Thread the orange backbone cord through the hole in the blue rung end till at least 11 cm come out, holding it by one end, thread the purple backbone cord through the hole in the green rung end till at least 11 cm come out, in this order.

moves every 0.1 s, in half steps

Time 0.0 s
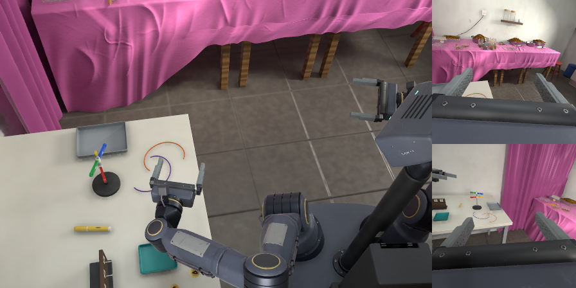C555 R619761479402507519517479596110e693705413 L490768422518507598598494482110e538731325

hold
hold
L500498500498502504500
L500498500495504509500
L500498503491504518500
L498496504489506525500
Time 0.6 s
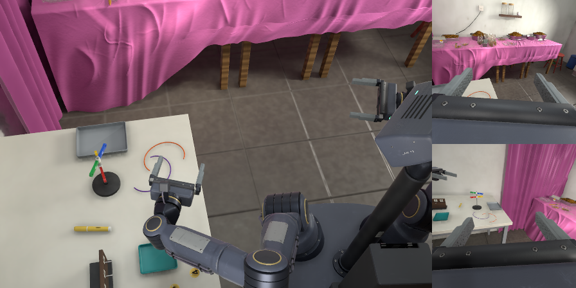C555 R619761479402507519517479596110e693705413 L489768423520514597598503480110e538729326

L498496504486510530500e500472526
L497496505481514537500
L495496507478518542500
L492494509476520546500e500460541
L489494509474524550500e501454551
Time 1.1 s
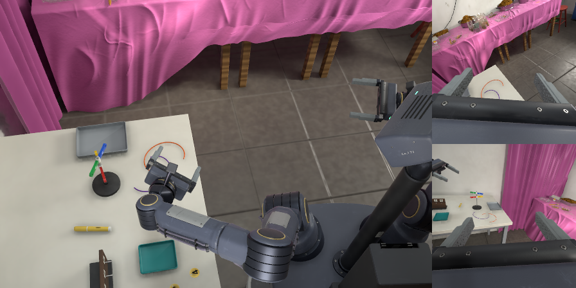C555 R619761479402507519517479596110e693705413 L487767424524541588586533461110e538720335

L489494512469530554500e499454558
L486494514465534555500e499456561
L481492518464538556500e498456569
L477492519464542556500e496458576
L474490525459548557500e495460585
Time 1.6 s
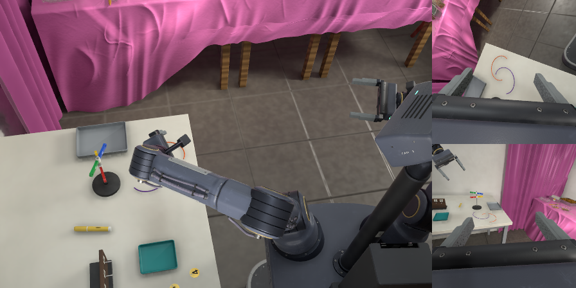C555 R619762480402507519517479596110e693704413 L482765429519578559541549423110e538708353

L472488531457552554500e493466592
L469488538455558553500e490472597
R502498499 L467488545453560550500e488478601
L465488552452562545500e485486607
L466490562451564541500
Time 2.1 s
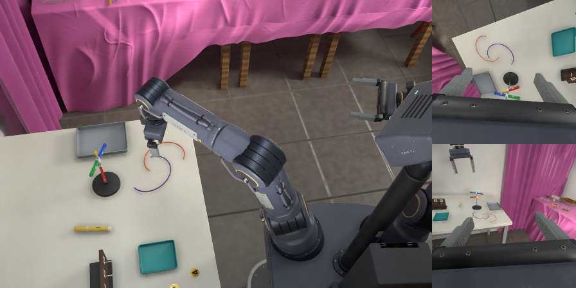C555 R619761480402507519517479596110e693704413 L473762441497599513473512405110e535701380

L467494569450564537500
L470500577452564530500e479514609
L471508584452564527500e473524605
L471516584453560521500e470534605
L478524589454558517500e472544604
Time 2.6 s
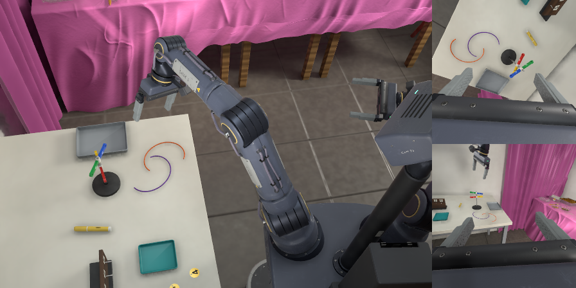C555 R619761480402507519517479596110e693704413 L465764464470593478427463443110e528706410

L479534590455556511500e469554601
L481544586457554507500e467562595
L483552579460548505500e469568585
L485562572462544501500e470578580
L487566560465538498500e472580570
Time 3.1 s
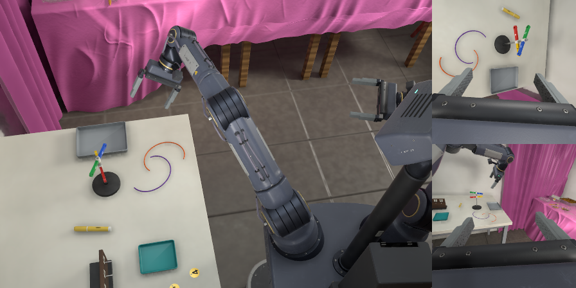C555 R619762480402507519517479596110e693704413 L460779486453579462414448499110e520724435

L487574550466534494500e473584561
L488578539468530493500e474588556
L487582529470526492500e476590546
L488584517473520489500e479590541
L488582505474516488500e483584532
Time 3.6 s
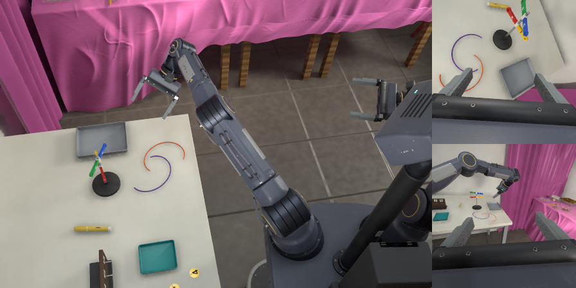C555 R619761480402507519517479596110e693704413 L456801495449571452414462534110e513747449

L489582493473514486500e485584526
L491578486476510486500e487582519
L493578480479506487500e489578515
L495572475480504485500e493574511
L497566471480504485500e496566508
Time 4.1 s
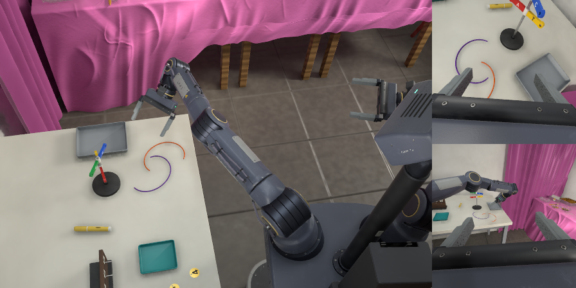C555 R619762480402507519517479596110e693704413 L454822491455566440413483546110e509769454

L497560468483502488500e495560507
L498552470485500489500e499554506
L501544473488500489500e500542503
L501534476491500492500e500536503
L502526480492500494500
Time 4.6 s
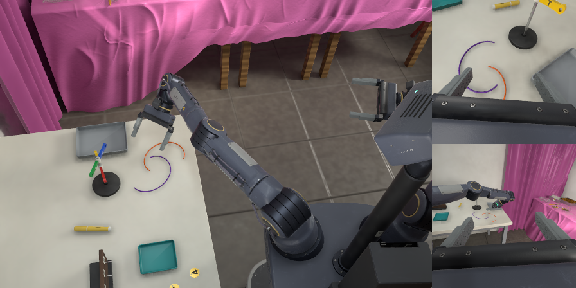C555 R619761480402507519517479596110e693704413 L453835484461563432412498548110e508781454

L503518485493500495500
L502508490
L503500495
hold
hold
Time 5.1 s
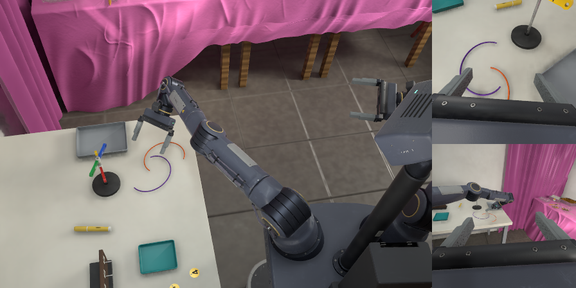C555 R619761480402507519517479596110e693704413 L453837482462562431412500548110e508783454

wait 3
L502496496
hold
hold
L503498497
hold
L502500496500500500460
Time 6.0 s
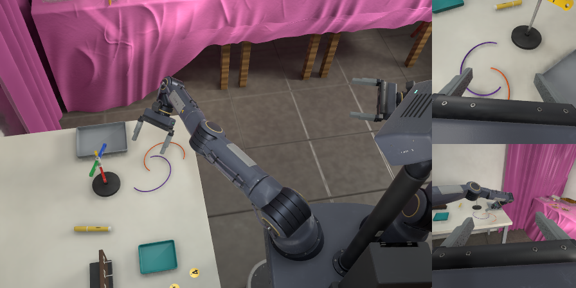C555 R619761480402507519517479596110e693704413 L453837482462562431412500548110e507783453

L497514487500500500460
L491532476500500500460
L486546467500502500500
L483552464500502500460
L487540472500500500460
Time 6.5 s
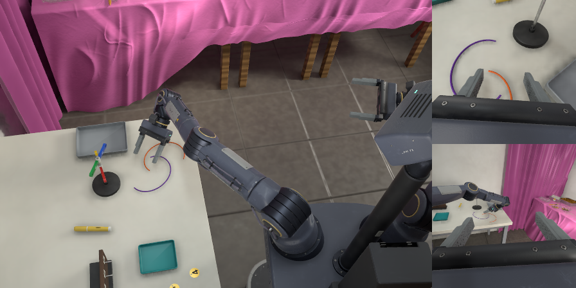C555 R619761480402507519517479596110e693704413 L450848475462561431413500549064e502785449

L493532482500500500460
L497524490500502500473
L498520491e496518493
L501510494
hold
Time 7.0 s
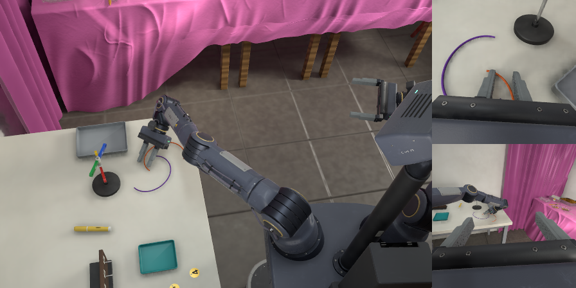C555 R619761480402507519517479596110e693704413 L449853474461561431413500549030e501789447

L502504496502500499470
hold
hold
hold
hold
hold
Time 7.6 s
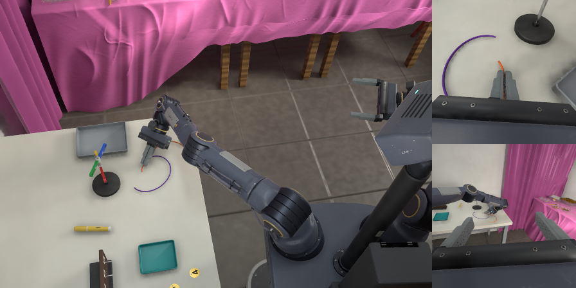C555 R619762480402507519517479596110e693704413 L449853474461562431413500549002e501788447

L496482495501506502500
L495456494500514503500
L494428489498524504500
L494418487498528504500
L491430489498532504500e475424451
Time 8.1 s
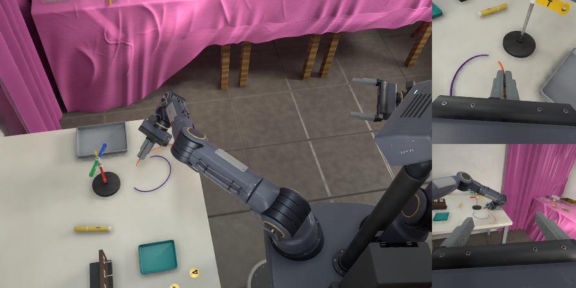C555 R619761480402507519517479596110e693704413 L447838472447560440424498565002e494772438

L491456492498534504500
L491468492498534507500
L490466491498534507500
L491466489498536504500
L491466489498536504500
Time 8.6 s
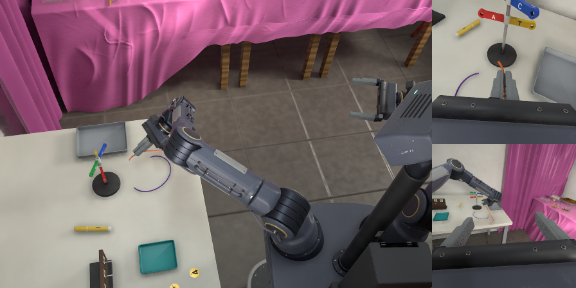C555 R619761480402507519517479596110e693705413 L444829470427556460450496587002e491757427

L491468489499534506500e494454455
L491468489498534507500e496458454
L490468491497536505500
L491470492497536505500
L494472492499536506500
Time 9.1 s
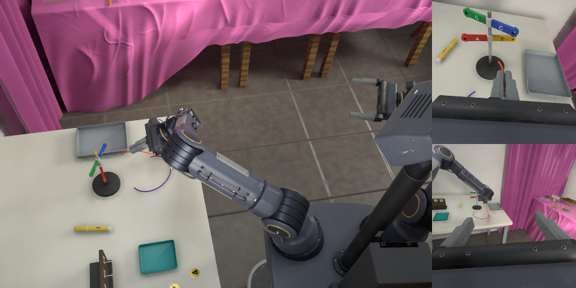C555 R619761480402507519517479596110e693704413 L441821468415551486481496598002e491744415

L494474492499536506500
L492472491499536506500e509462451
L491474489498536504500
L488474489497534505500
L487476487498534507500
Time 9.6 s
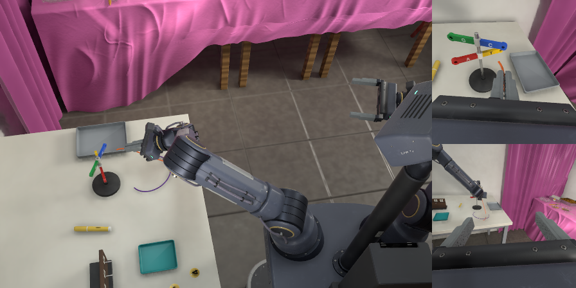C555 R619761480402507519517479596110e693705413 L438815465413546514515498599002e494733403

L488482489499534506500
L490486491498532504500
L492490494500526503500
L495494494500518503500
hold
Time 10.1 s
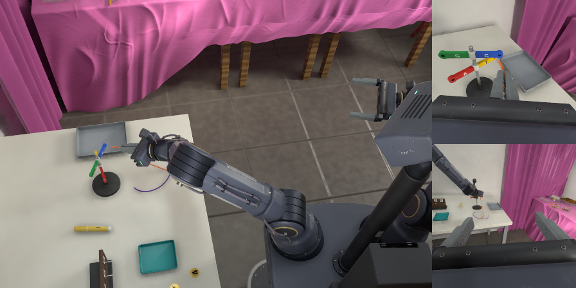C555 R619761480402507519517479596110e693705413 L436812464417544534538500593002e497727394

L500496497
hold
hold
hold
L497498500499506498500
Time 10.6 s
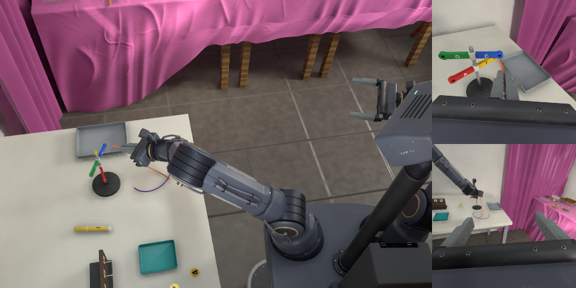C555 R619762480402507519517479596110e693705413 L436812464417544535538500592002e497727394

L492500499497512497500
L489500496498516494500
L489500499496520493500e501496476
L489500499496518493500
L492500499498512494500
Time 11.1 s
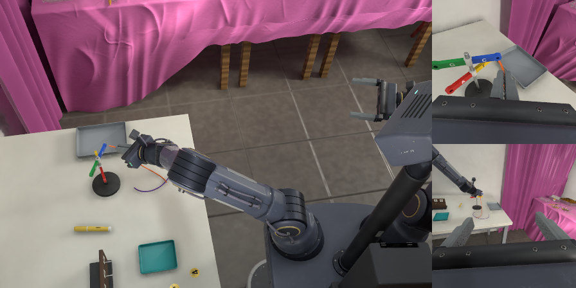C555 R619761480402507519517479596110e693704413 L432813464426550545552500586002e497726389

L492498499
L490498500500502500500
L490498500
L490498501
L494498499
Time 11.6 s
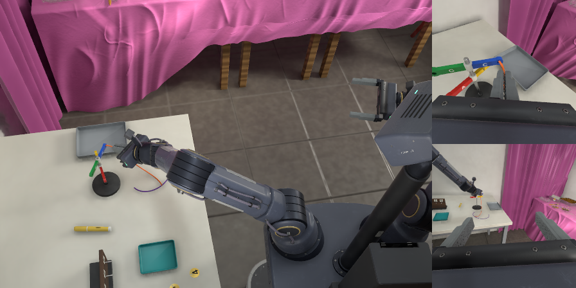C555 R619761480402507519517479596110e693704413 L429813465427550546553500585002e497727389

hold
hold
hold
hold
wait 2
L513496494
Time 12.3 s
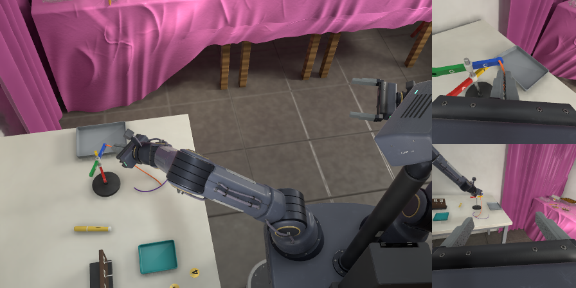C555 R619761480402507519517479596110e693704413 L429813464427550546553500585002e497727389

L525494492
L528492493
L523494494
L513496494
L506498495
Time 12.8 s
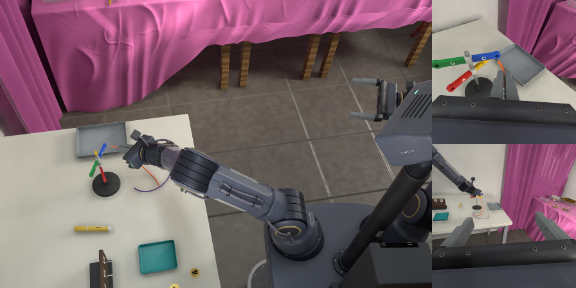C555 R619761480402507519517479596110e693704413 L434812463427550546553500585002e499724388

hold
L502498499
hold
L502498499499500498500
L494500499496504495500
L488502502495506491500
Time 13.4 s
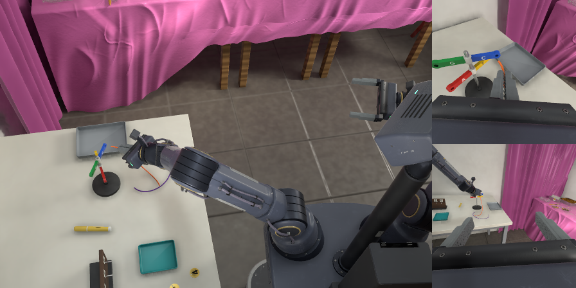C555 R619761480402507519517479596110e693704413 L434812463428552546554500584002e499724388

L487502503494506489500
L488500502495506491500
L490498500496504495500
L490496500
L490496501
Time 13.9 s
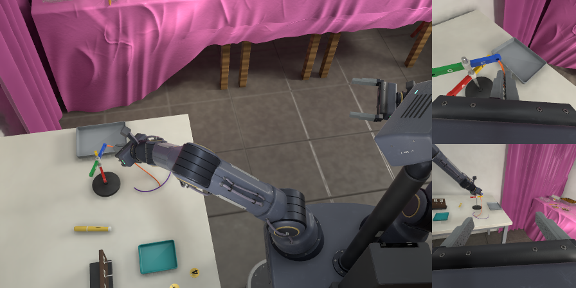C555 R619761480402507519517479596110e693704413 L430813464434558547558500582002e500723391

L489498499
L493498498
hold
hold
hold
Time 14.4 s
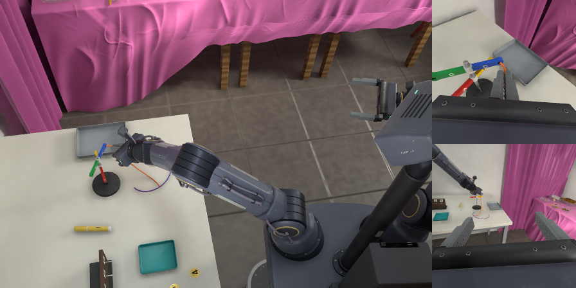C555 R619761480402507519517479596110e693704413 L429813464433558547557500582002e500724391

hold
R476510509 L510498497
R449520519 L517498496
R426530530 L519498495
R414534535 L518498493
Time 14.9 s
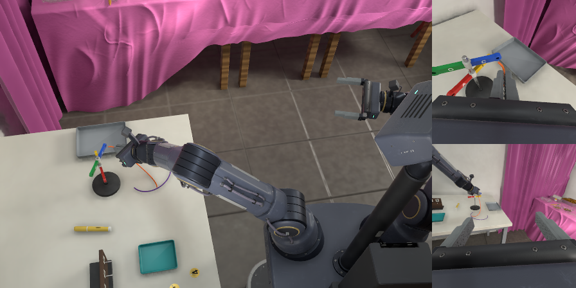C555 R606767485402507519517479596110e691707423 L432813464433558547557500582002e500723390

R411536537
R409538537
R409538537
R407538538
R407536538
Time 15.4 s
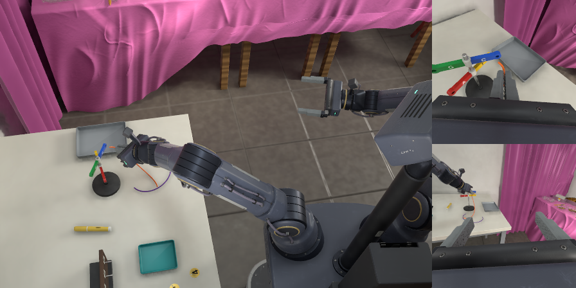C555 R580777496402507518517479596110e680717445 L432813463433558546557500582002e501722390

R409536537
R407538538
R407538538
R410536539
R410536539e421556537
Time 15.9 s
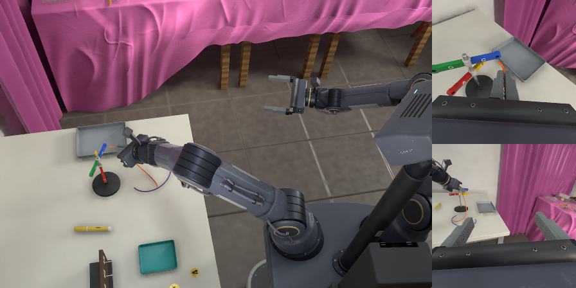C555 R555788507402507518517479596110e663731460 L432813463433558547557500582002e501722390

R408536540
R409536537
R409536537
R410536539
R411536537
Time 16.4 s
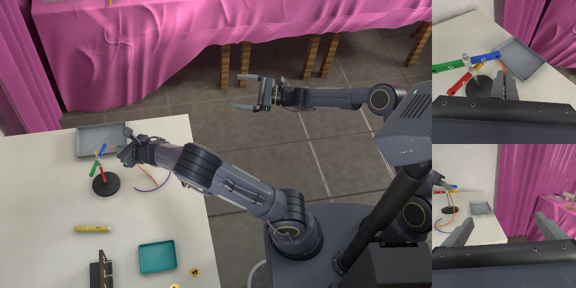C555 R529798517402507518517479596110e641749466 L432813463433558547557500582002e501722390

R414534538
R427528532
R445520522
R469510513
hold
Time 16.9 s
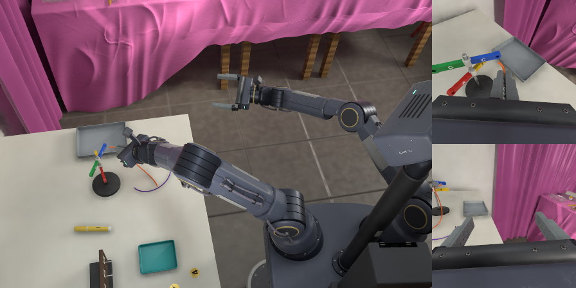C555 R513805524402507519517479596110e623766464 L432813464433558547557500582002e501722390

hold
hold
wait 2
R503496497
R505496496
R505496496
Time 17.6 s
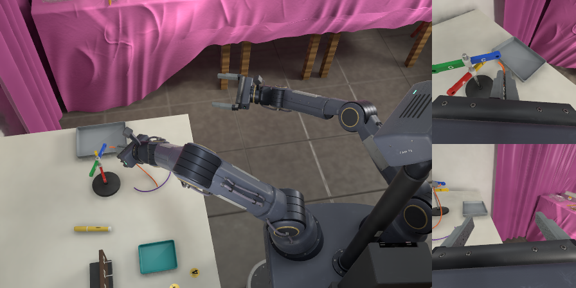C555 R514804524402507519517479596110e624766465 L432813463433558547557500582002e501722390

hold
hold
L502498496496504498500
L502496496491510495500
L499494496488516492500
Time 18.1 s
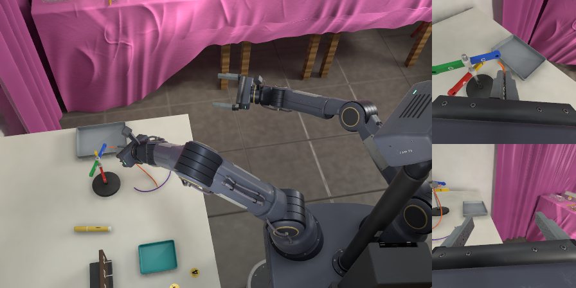C555 R514804524402507519517479596110e624766465 L432813463436561547560502580002e502721391

L498494494488520489500
L495494494493524485500
L492490494497526481500e503496516
L491492492501526479500e494504515
L492492496503526479500e485514507
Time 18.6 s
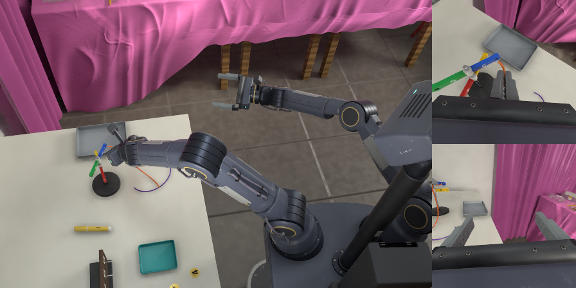C555 R514804524402507519517479596110e624766465 L430812462458572555576496564002e505719395

L493496495505524481500e477524501
L493496495506522482500
L495496494505516488500
L498496494504512492500
L502496499502506496500
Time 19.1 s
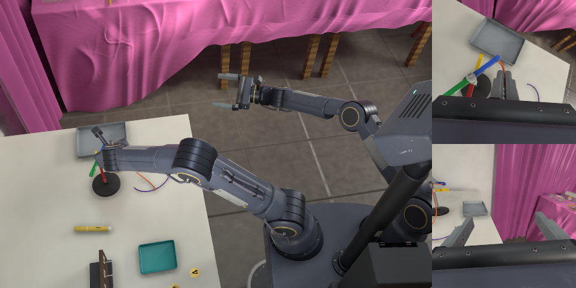C555 R514804524402507519517479596110e624766465 L428811461478574564585482550002e500724394

hold
L502498499
hold
L500498497500500500500
L502500496499502496500
L502502496498502494500
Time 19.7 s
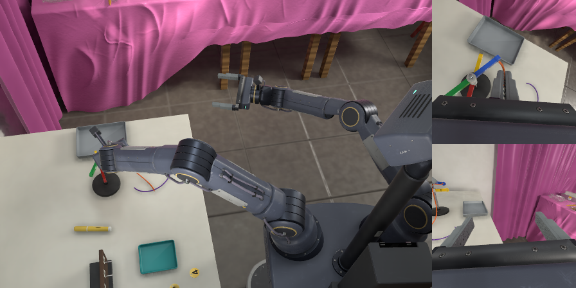C555 R514804524402507519517479596110e624766465 L428811461481575564585481549002e499725395

L500500497
L500498500
L497496500500500497500
L496496498499500493500
L497498500499500493500
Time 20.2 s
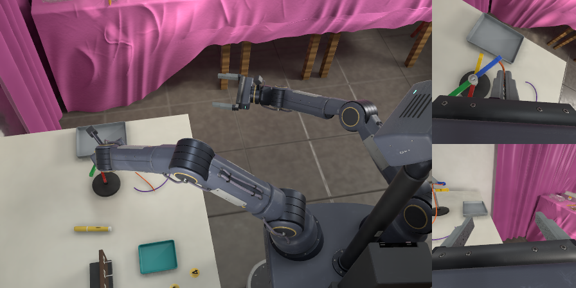C555 R514804524402507519517479596110e624766465 L427812461484576563585477548002e498726396

L496496501499498496500
L496494501500494497500e499504514
L497496500502494496500e500502516
hold
hold
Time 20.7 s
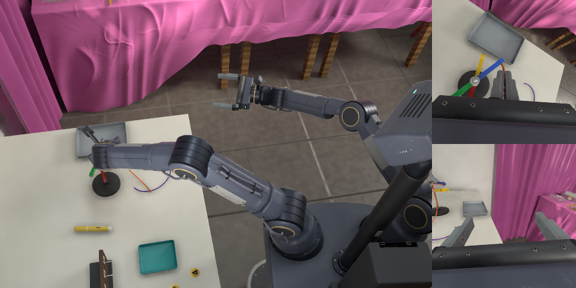C555 R514804524402507519517479596110e624765465 L425811462485576563582474551002e497727398

hold
hold
L500496500500492500500
L498496501502484499500
L498496504503476503500
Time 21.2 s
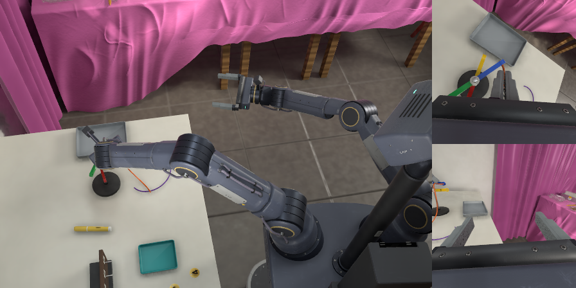C555 R514804524402507519517479596110e624766465 L425811462480576562577474558002e498726399

L498498504502470509500
L498500504502468512500
L497498503500466513500
L500498503500468516500
L500498503500468518500
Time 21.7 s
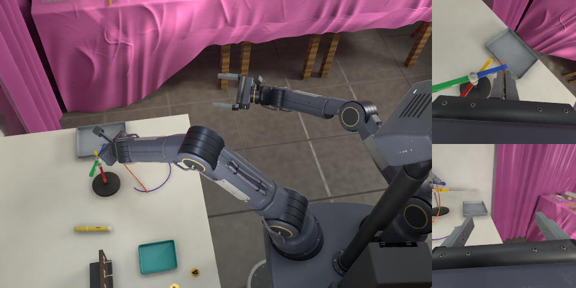C555 R514804524402507519517479596110e624766465 L424812464453571552560481578002e504721401

L500502503500468518500
L500500503500468518500
L500500503498470520500
L498498501499470521500
L498500501503472519500
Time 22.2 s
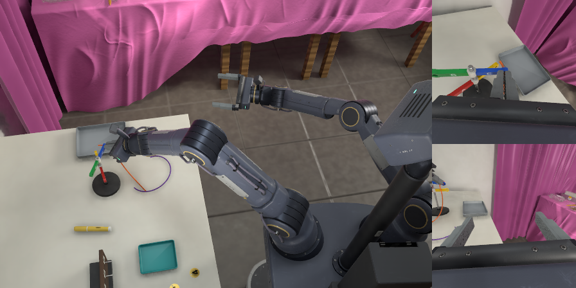C555 R514804524402507519517479596110e624766465 L423812465428560535537490592002e505720405

L500500500506474516500
L502498499505478512500
L503496500504484507500
L502498499501492504500
hold
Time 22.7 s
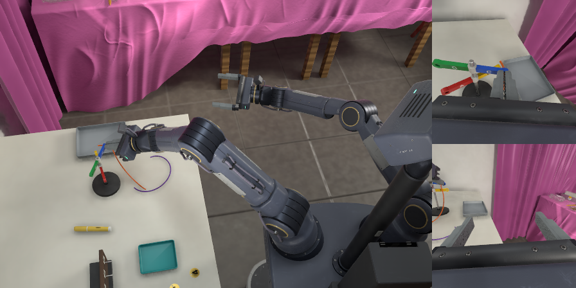C555 R514804524402507519517479596110e624766465 L423812466419553525524490597002e504723409

hold
hold
L500496497500500500512
hold
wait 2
L503494497499500498508
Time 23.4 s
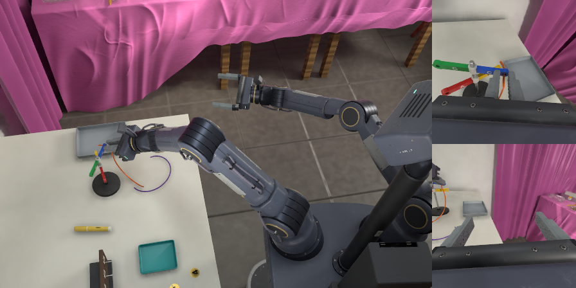C555 R514804524402507519517479596110e624766465 L423812466419553525524490597014e504723409

L503486497495500491500
L500478497493500485506
L496476498492500481500
L490478500492500481500e503496497
L484482503489500478500e483510486
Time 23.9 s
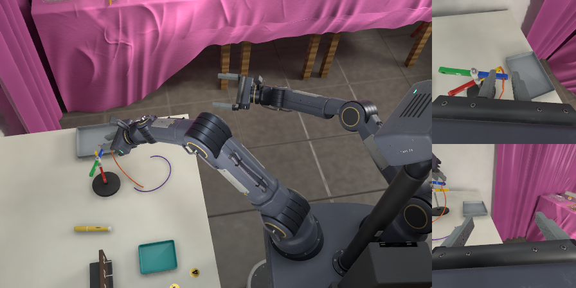C555 R514804524402507519517479596110e624766465 L421808466427565521523493597028e507720409

L479488499487500475500
L480496501487502475500
L480504501488502476500
L482506500491502479500
L486506499493502485500
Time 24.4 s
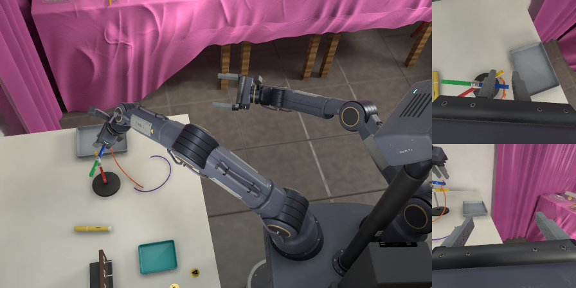C555 R514804524402507519517479596110e624765465 L415807466444582514522499597028e499727407

L496502498496500493500
L502498499499500496500
L502496499
hold
hold
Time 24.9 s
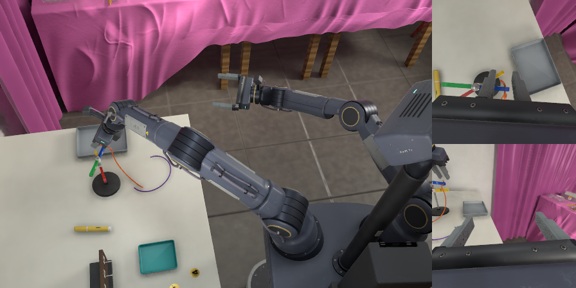C555 R514804524402507519517479596110e624765465 L414808467448584512523500597028e497730407

L505504496500500500500
L507512496499500496500
L507516499498500494500
L507516499498500494500
L507510499
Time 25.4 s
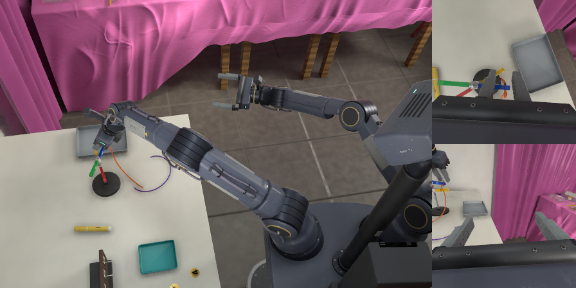C555 R514804524402507519517479596110e624765465 L415811467451586511523500597028e496732407

hold
hold
L502496499502500499472
hold
L503498497500500500500
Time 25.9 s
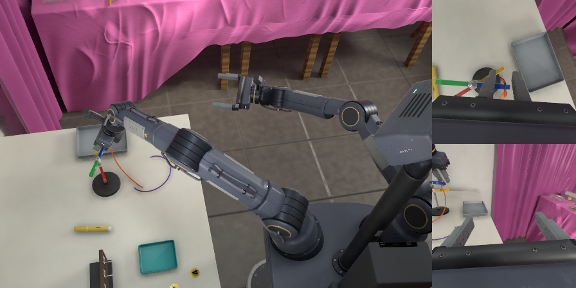C555 R514804524402507519517479596110e624765465 L415812466452587512523500597028e495732407

hold
L502496499
hold
hold
L493498501501500504500
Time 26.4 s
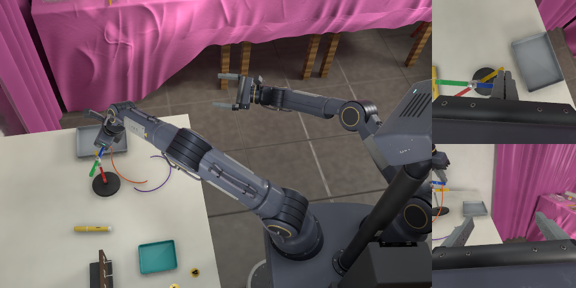C555 R514804524402507519517479596110e624765465 L415812467452587511523500597001e495732407

L480500507503502510500
L469502510503504513500
L464500509503504513500
L455496511503504513500
L448492512504504515500
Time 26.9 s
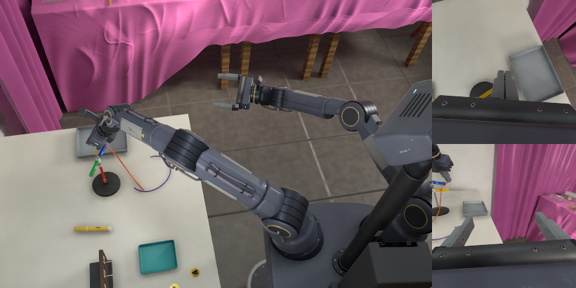C555 R514804524402507519517479596110e624765465 L406812470443581515526500597001e493736410

L446494514504506515500
L442496515504506515500
L442498512505504512500
L442502515503504510500
L449504511502504509500
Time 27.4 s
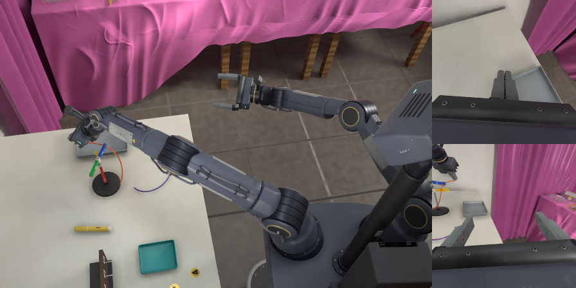C555 R514804524402507519517479596110e624765465 L390812474435573520530500595001e488749414

L459504510502502506500
L475500505501502504500
hold
L502496499501500502500
hold
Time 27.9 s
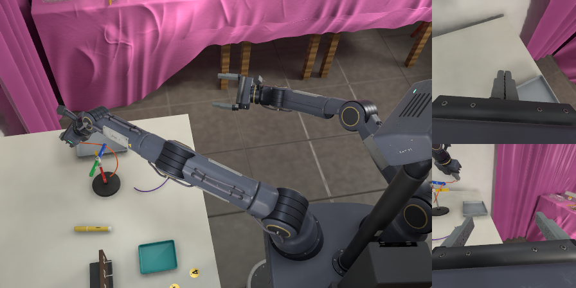C555 R514804524402507519517479596110e624765465 L383814475433571522531500595001e486758417

L503498497
hold
hold
L505496496
hold
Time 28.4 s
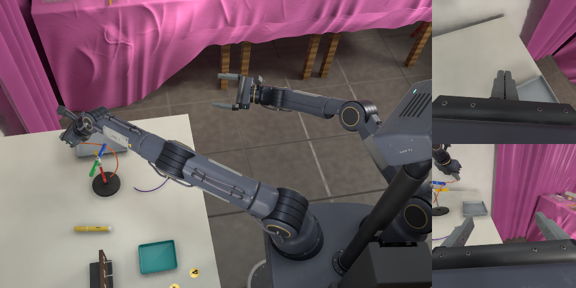C555 R514804524402507519517479596110e624765465 L384814475433571522531500595001e486757417

hold
hold
hold
hold
hold
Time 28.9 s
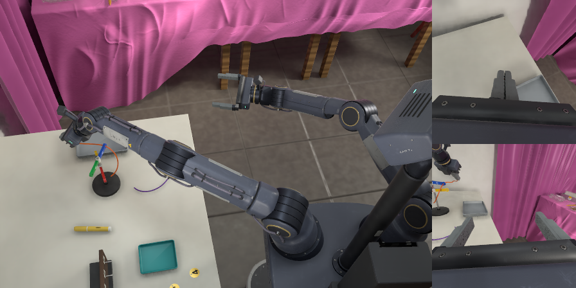C555 R514804524402507519517479596110e624765465 L384814475433571522531500595001e486757417

hold
hold
hold
hold
L503498497
Le495514494
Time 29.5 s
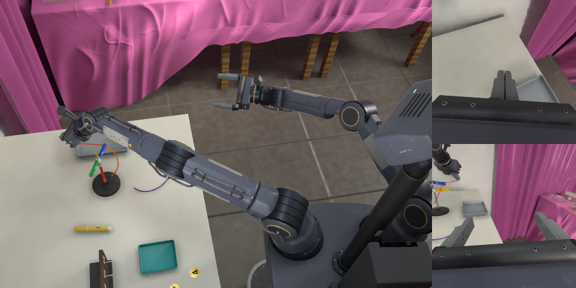C555 R514804524402507519517479596110e624765465 L384814475433571522531500595001e486757417

Le491520486
Le490522485
Le490522488
Le491524486
Le491526489
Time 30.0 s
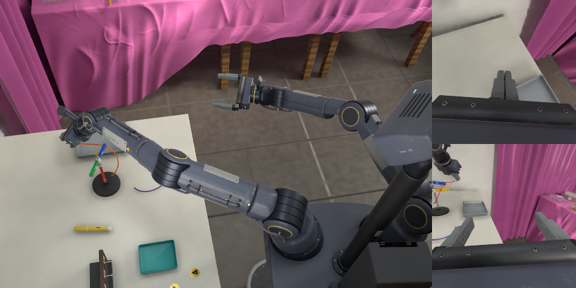C555 R514804524402507519517479596110e624765465 L384814475433571522531500595001e483761412

Le492526491
Le494526492
Le492528496
Le493530495
Le495530497
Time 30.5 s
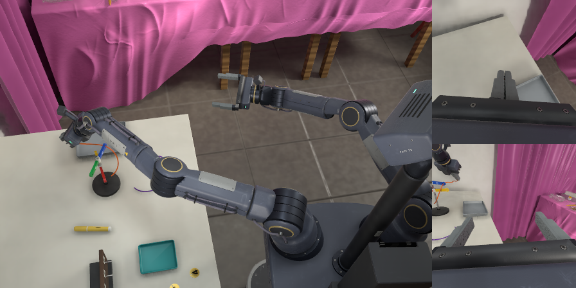C555 R514804524402507519517479596110e624765465 L384814475433571522531500595001e481768409

hold
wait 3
L503496497500500500519
hold
hold
hold
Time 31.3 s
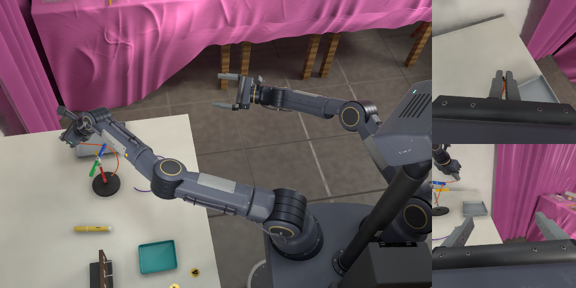C555 R514804524402507519517479596110e624765465 L384814475433571522531500595012e481769409

hold
hold
L509490498501500502497
L519472495
L534452490501498502528e499466464
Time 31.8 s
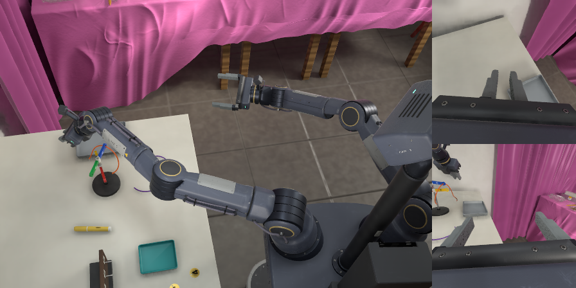C555 R514804524402507519517479596110e624766465 L385811475433571522531500595019e481767406

L550438485e502450452
L565438478500496500533e508436444
L579448470501494502500e514430436
L590466464500492503500e520432437
L593476459500492503500e527434441
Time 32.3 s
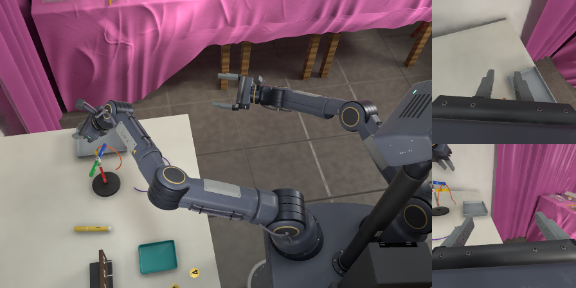C555 R514804524402507519517479596110e624766465 L403798469430569519527500596041e484749390

L595482458501492502500e532436448
L592492457501492502500e534442456
L593504459500492503500e533448465
L593520459500492503500e529458473
L587536461501494502500e522472479
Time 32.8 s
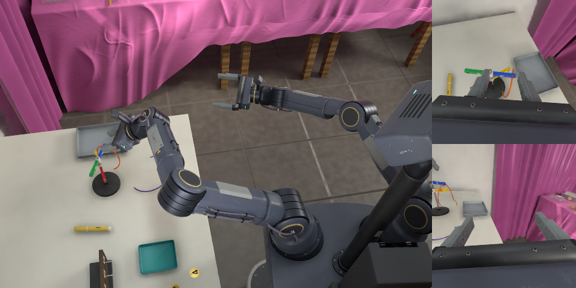C555 R514804524402507519517479596110e624766465 L428797458426566515520500598050e493733378

L579550463500494500500e510488487
L573564466500494500500e496506495
L562572472501494502500e483524501
L556578474501494502500e474538506
L555580475498494501500e469550510
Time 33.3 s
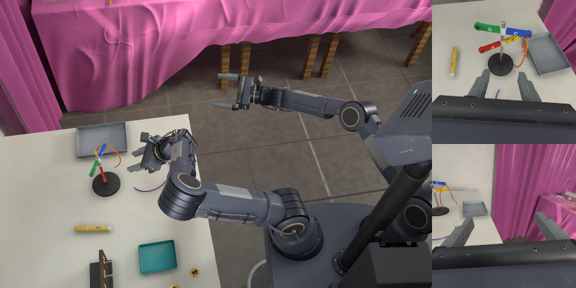C555 R514804524402507519517479596110e624766465 L446815449425565511515500599050e492736376

L552578478498496501500e466556513
L549578478501496502500e466562513
L543568480501496502500e470560514
L536554483e479554515
L524532488500498500500
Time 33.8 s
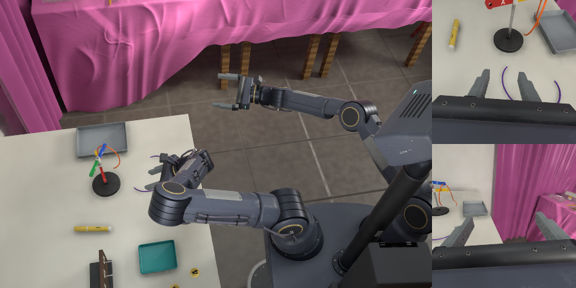C555 R514804524402507519517479596110e624766465 L458835445423564509511500599050e484751379

L512514493
L503502497
hold
L502498499
hold
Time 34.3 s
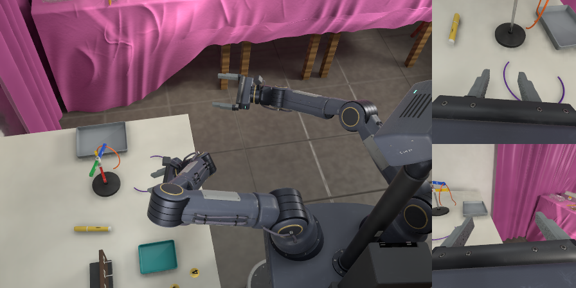C555 R514804524402507519517479596110e624766465 L459837444424564508511500599050e483753380

hold
L500498500
hold
hold
hold
L489514499498500501480
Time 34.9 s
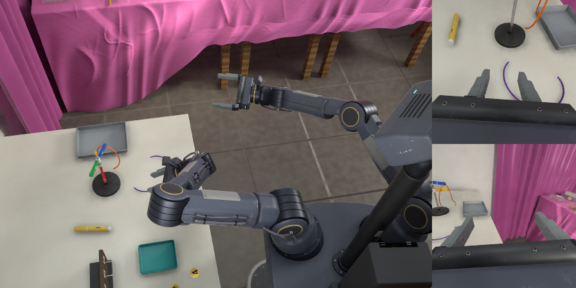C555 R514804524402507519517479596110e624766465 L459837444423564508511500599050e483753380

L476534502
L465546505
L463548505503502500500e488546502
L473540502e492542499
L484530500e494532502
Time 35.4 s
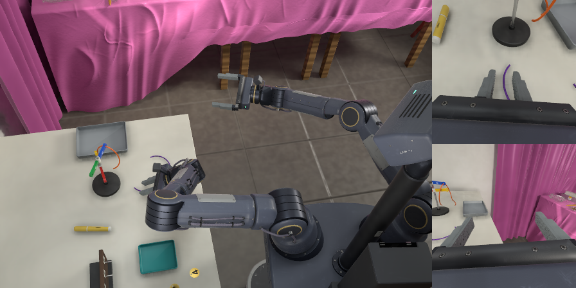C555 R514804524402507519517479596110e624766465 L450849445423564509511500599030e480762381

L491522502500500500500e494526502
L494518499
L499510498
L502502499
hold
L502500499500500500470
hold
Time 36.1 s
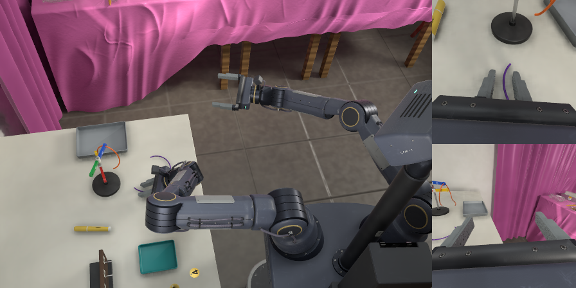C555 R514804524402507519517479596110e624766465 L449853446423563509511500599030e479766381

hold
hold
hold
hold
hold
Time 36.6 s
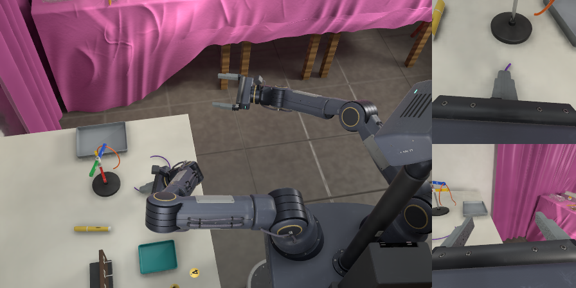C555 R514804524402507519517479596110e624766465 L449853446423563509511500599000e479766381

hold
L512482495500500500540
L525462495500500500540
L535442495500500500540e511456494
L540434495500500500540e513452494
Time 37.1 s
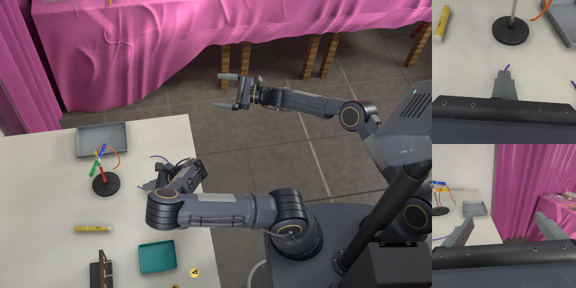C555 R514804524402507519517479596110e624766465 L453846445423564509511500599000e481760381

L535444495500500500540e513456497
L525460495500500500536e510468499
L513478497
hold
L502498499
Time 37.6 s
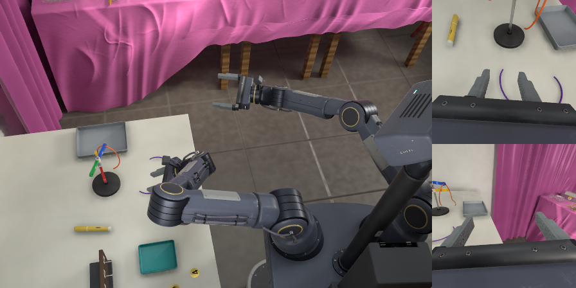C555 R514804524402507519517479596110e624766465 L459837445423564509511500599050e483753380

hold
L500500497500498500480
L497516497500494500500
L493536495500488500500
L489548493501484502500e484556524
L488550495501482502500e484560521
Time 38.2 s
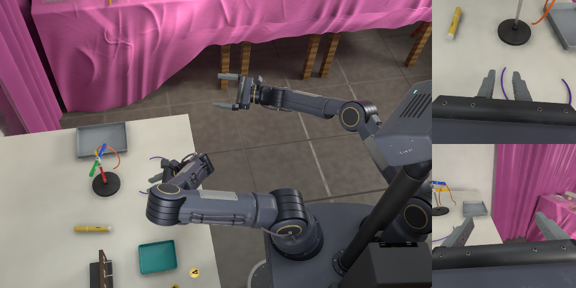C555 R514804524402507519517479596110e624766465 L457844444423564503503500600030e481760383

L491542495500486500500e488548517
L495526497e495530509
L496520495500498500500
L497518497
L499510498
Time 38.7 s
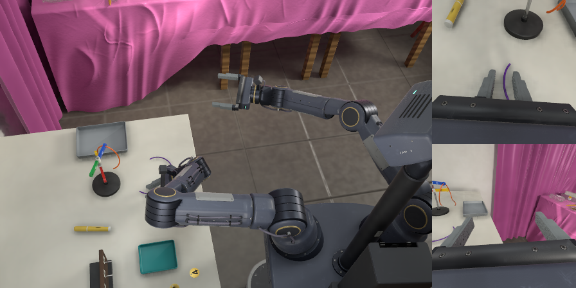C555 R514804524402507519517479596110e624766465 L455852443423564497497500600030e479768386

L500502500
hold
L500500500500500500471
hold
hold
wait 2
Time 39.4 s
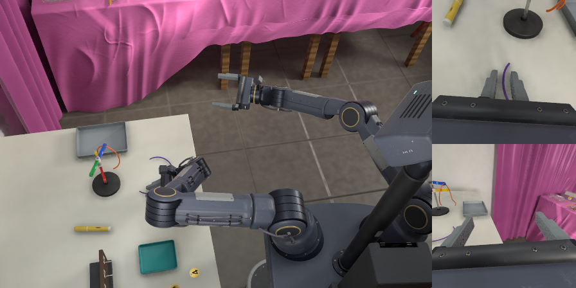C555 R514804524402507519517479596110e624766465 L455853444423563498497500600015e479768386

hold
hold
hold
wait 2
L501478494
L499454493500500503500e505466488
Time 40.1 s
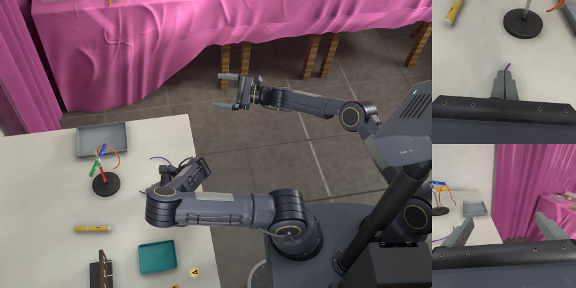C555 R514804524402507519517479596110e624766465 L455851443423564497497500600001e479767386

L498426491501502504500e512446480
L490410488499502506500e518430472
L472404482501504510500
L455410477502506514500
L444410474500508516500e536428459
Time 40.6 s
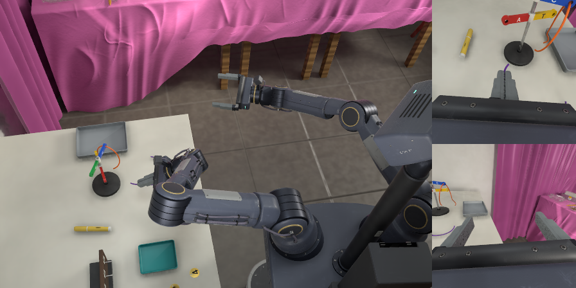C555 R514804524402507519517479596110e624766465 L449829440418557500500500600001e485748378

L440416475500508516500e536440459
L433430475500508516500e532454466
L432448481500506513500e522472476
L442464486500504510500e511488485
L461480491501504507500e502500490
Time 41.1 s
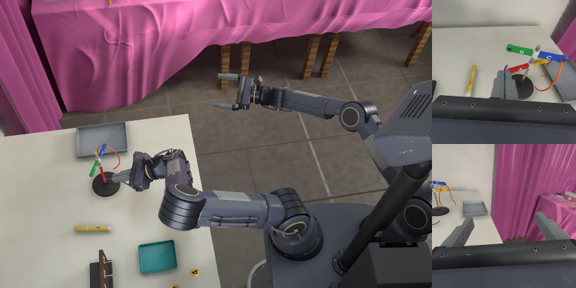C555 R514804524402507519517479596110e624766465 L431813434412547505506500600001e492737370

L479490494
hold
L502498499
hold
hold
L490492503
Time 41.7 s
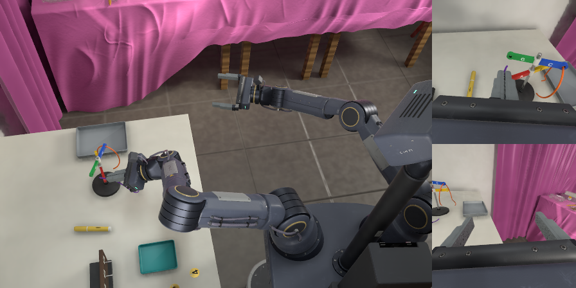C555 R514804524402507519517479596110e624766465 L428812434411546506507500600001e493737369

L478486508
L477488506
L483494504
L487500503
L490502503
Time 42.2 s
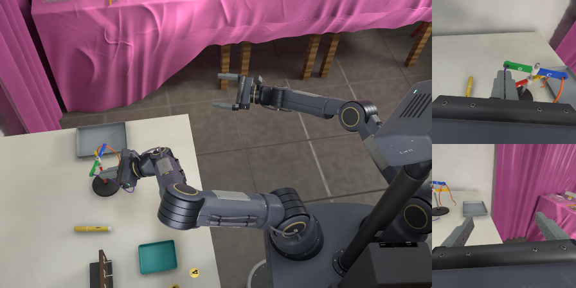C555 R514804524402507519517479596110e624766465 L422811436411546506507500600001e492738371

L494502499
hold
hold
hold
L497498500500506500500
L494498499500512500500
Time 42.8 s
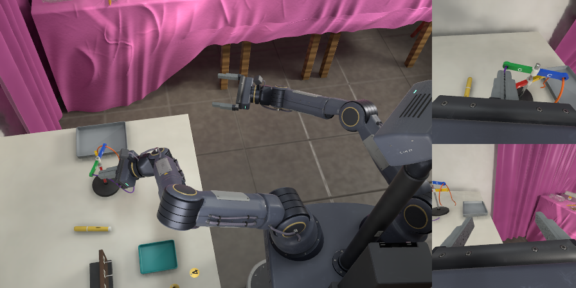C555 R514804524402507519517479596110e624766465 L421811436411546508509500600001e491738370

L490498498500516497500e506502479
L487498500500518497500
L487498500500516500500
L490498501500510500500
L488500502500506500500
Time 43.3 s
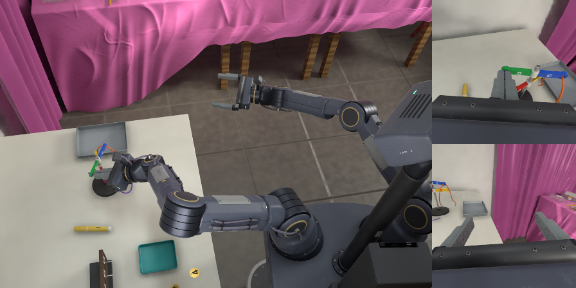C555 R514804524402507519517479596110e624766465 L418811437414547520522500597001e493738366

L485500504500502500513
hold
hold
hold
hold
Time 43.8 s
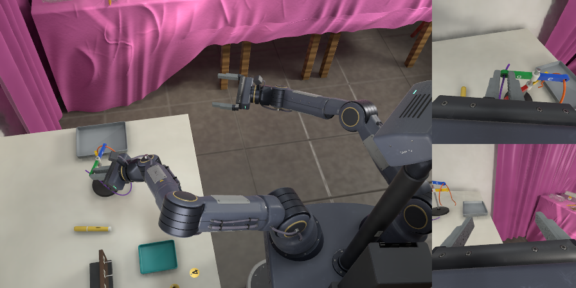C555 R514804524402507519517479596110e624766465 L416812437414547520523500597014e492739367

hold
L502496499500500500508
L500490497499500493500
L500482497497500484506
L499478498494500477500
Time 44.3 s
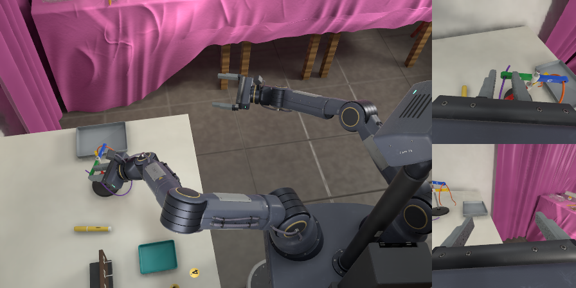C555 R514804524402507519517479596110e624766465 L415810437417552520523500597028e494735368

L493478501493500470500e521456535
L485480504493500467500e508476532
L480486507493500467500
L480500507493500467500
L481510505493500470500
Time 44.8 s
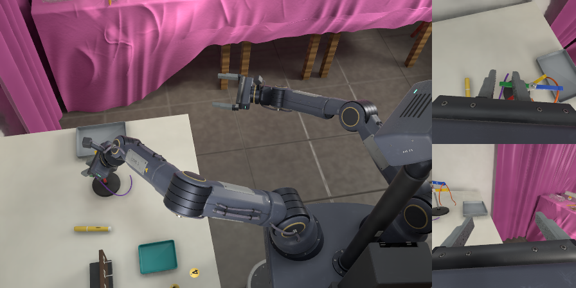C555 R514804524402507519517479596110e624766465 L410807439436575515523500597028e495731375

L486512502495500475500
L491508502496500483500
L497502500498502491500
L502500499
hold
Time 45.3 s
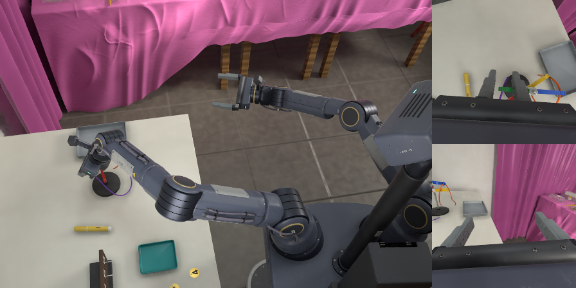C555 R514804524402507519517479596110e624766465 L408809440447584513524500597028e490738376

hold
L501506502500500500497
L503514503500500500494
L504516505
L504512505
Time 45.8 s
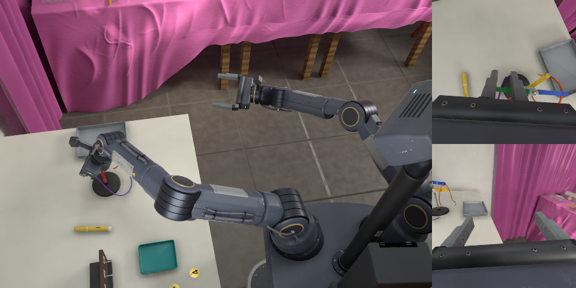C555 R514804524402507519517479596110e624766465 L408812441447584513524500597022e489739377

L503506503
hold
L503498497
L503498497500500500478
hold
hold
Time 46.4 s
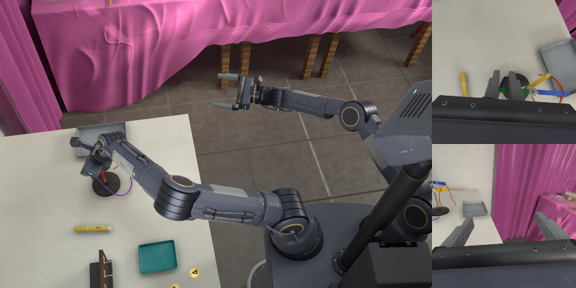C555 R514804524402507519517479596110e624766465 L408813441447584513524500597007e489740378

hold
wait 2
L500496497
L486496496501500504500
L472496495502502509500
L466494500502502509500
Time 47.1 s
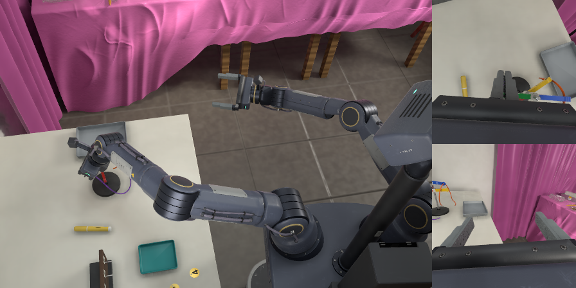C555 R514804524402507519517479596110e624766465 L405813441445582514524500597001e488741378

L464494504502502509500
L458494509503504510500
L448492509505504512500e482538513
L446492511503504510500e480544517
L445494512503504510500e479546522
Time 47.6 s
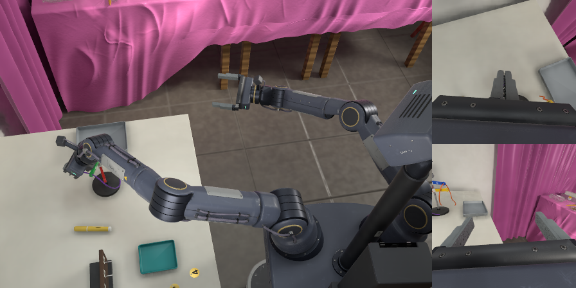C555 R514804524402507519517479596110e624766465 L392812443439577518527500596001e484749381

L446494514503506510500e481546527
L448496512503506510500e483546527
L456496510502504509500e487540529
L467498507502502509500e489534525
L483496501
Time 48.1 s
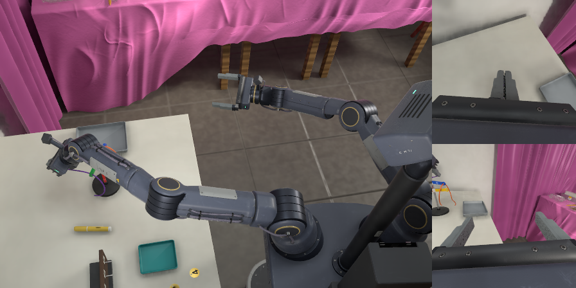C555 R514804524402507519517479596110e624766465 L378812447433571522531500595001e481759388

L496496498
hold
hold
hold
hold
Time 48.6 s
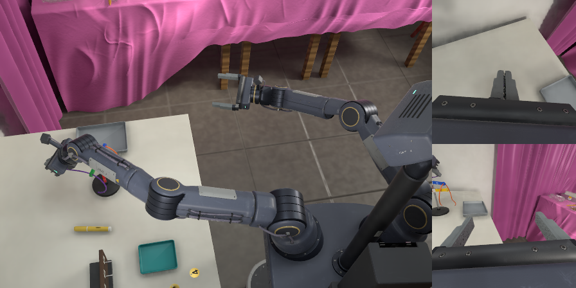C555 R514804524402507519517479596110e624766465 L378812447433571522531500595001e480760388

hold
hold
hold
hold
hold
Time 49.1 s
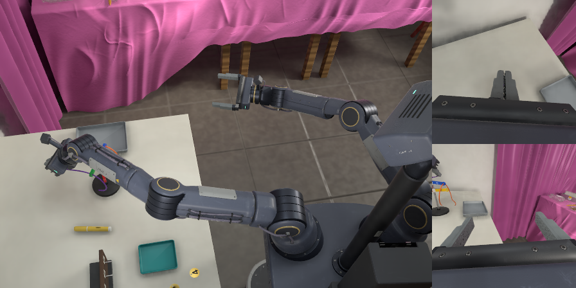C555 R514804524402507519517479596110e624766465 L378812447433571522531500595001e480760388

L503498497500500500519
hold
hold
hold
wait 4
L503496497500500500496
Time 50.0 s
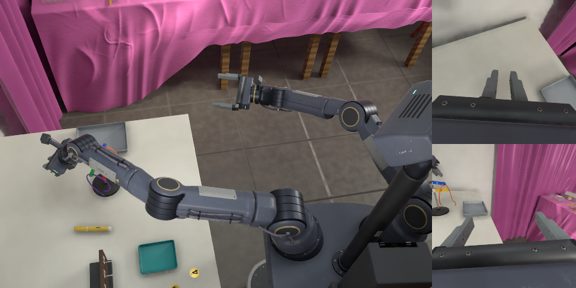C555 R514804524402507519517479596110e624766465 L378812447433571522531500595020e480760388

L510482497
L523464494500500500525
L538448489
L551436486500500500540
L564438483501500502537
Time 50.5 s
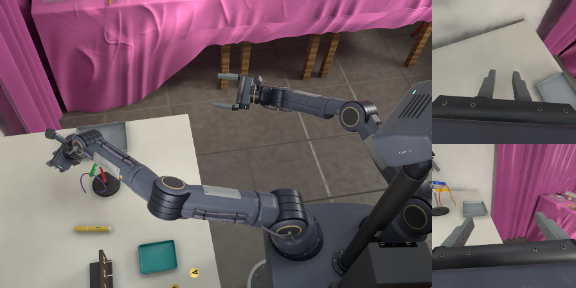C555 R514804524402507519517479596110e624766465 L385802445433571522531500595037e484748382

L577446480503500503532e544420456
L587456480503500503500e552420459
L590462477501500504511e560420469
L587468480
L580470480501502502504
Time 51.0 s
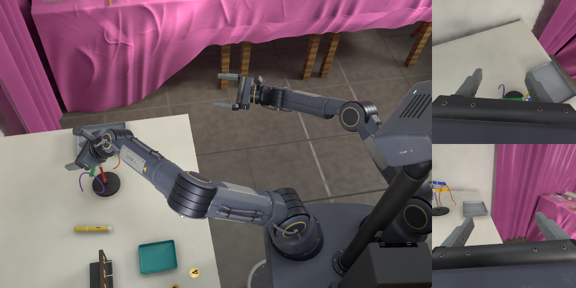C555 R514804524402507519517479596110e624766465 L407790440430568522531500595076e500725373

L565476485501502502500
L549482488501500502500
L528488493
L512494495
hold
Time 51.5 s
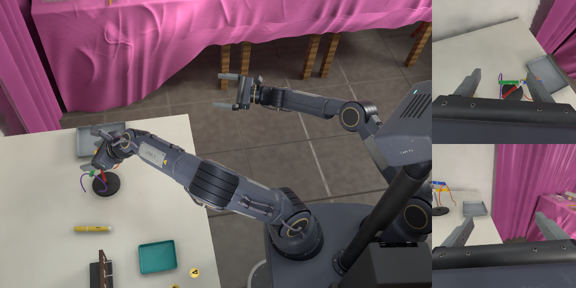C555 R514804524402507519517479596110e624766465 L418786437429567523531500595080e511715373

hold
hold
hold
hold
hold
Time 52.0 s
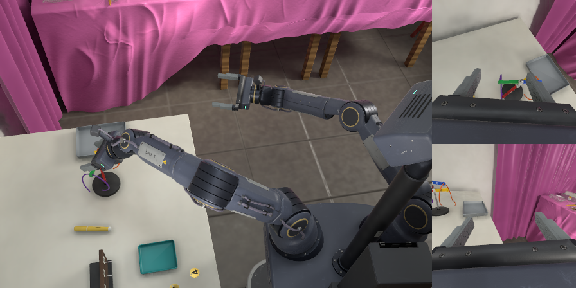C555 R514804524402507519517479596110e624766465 L418787437430567523531500595080e511715373

hold
hold
hold
hold
hold
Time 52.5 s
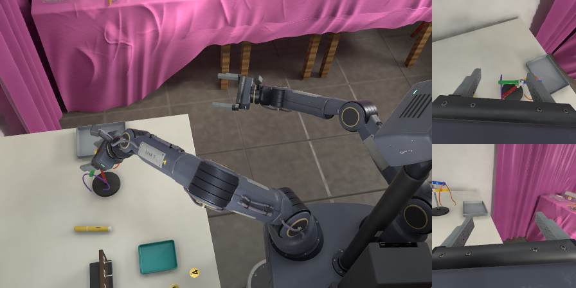C555 R514804524402507519517479596110e624766465 L418787437430567523531500595080e511715373

hold
hold
hold
hold
hold
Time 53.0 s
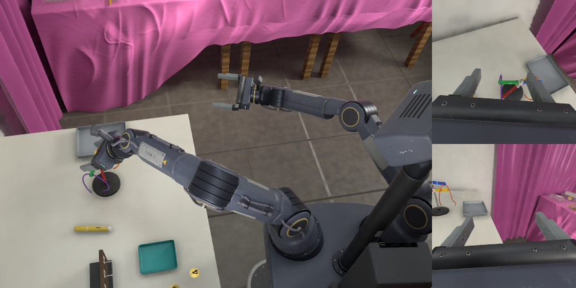C555 R514804524402507519517479596110e624766465 L418787437430567523531500595080e511715373

hold
hold
hold
hold
hold
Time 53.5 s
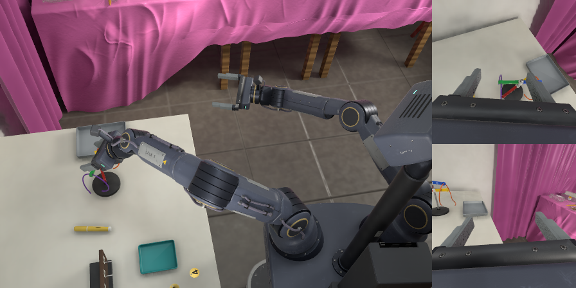C555 R514804524402507519517479596110e624766465 L418787437430567523531500595080e511715373

hold
hold
hold
hold
hold
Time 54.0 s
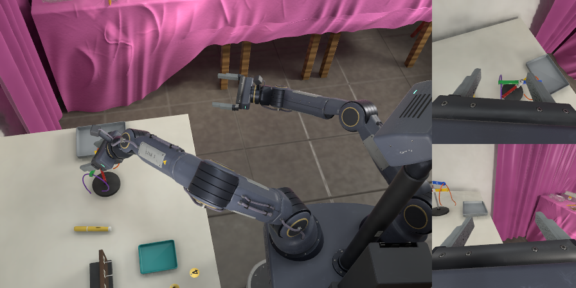C555 R514804524402507519517479596110e624766465 L418787437430567523531500595080e511715373

done
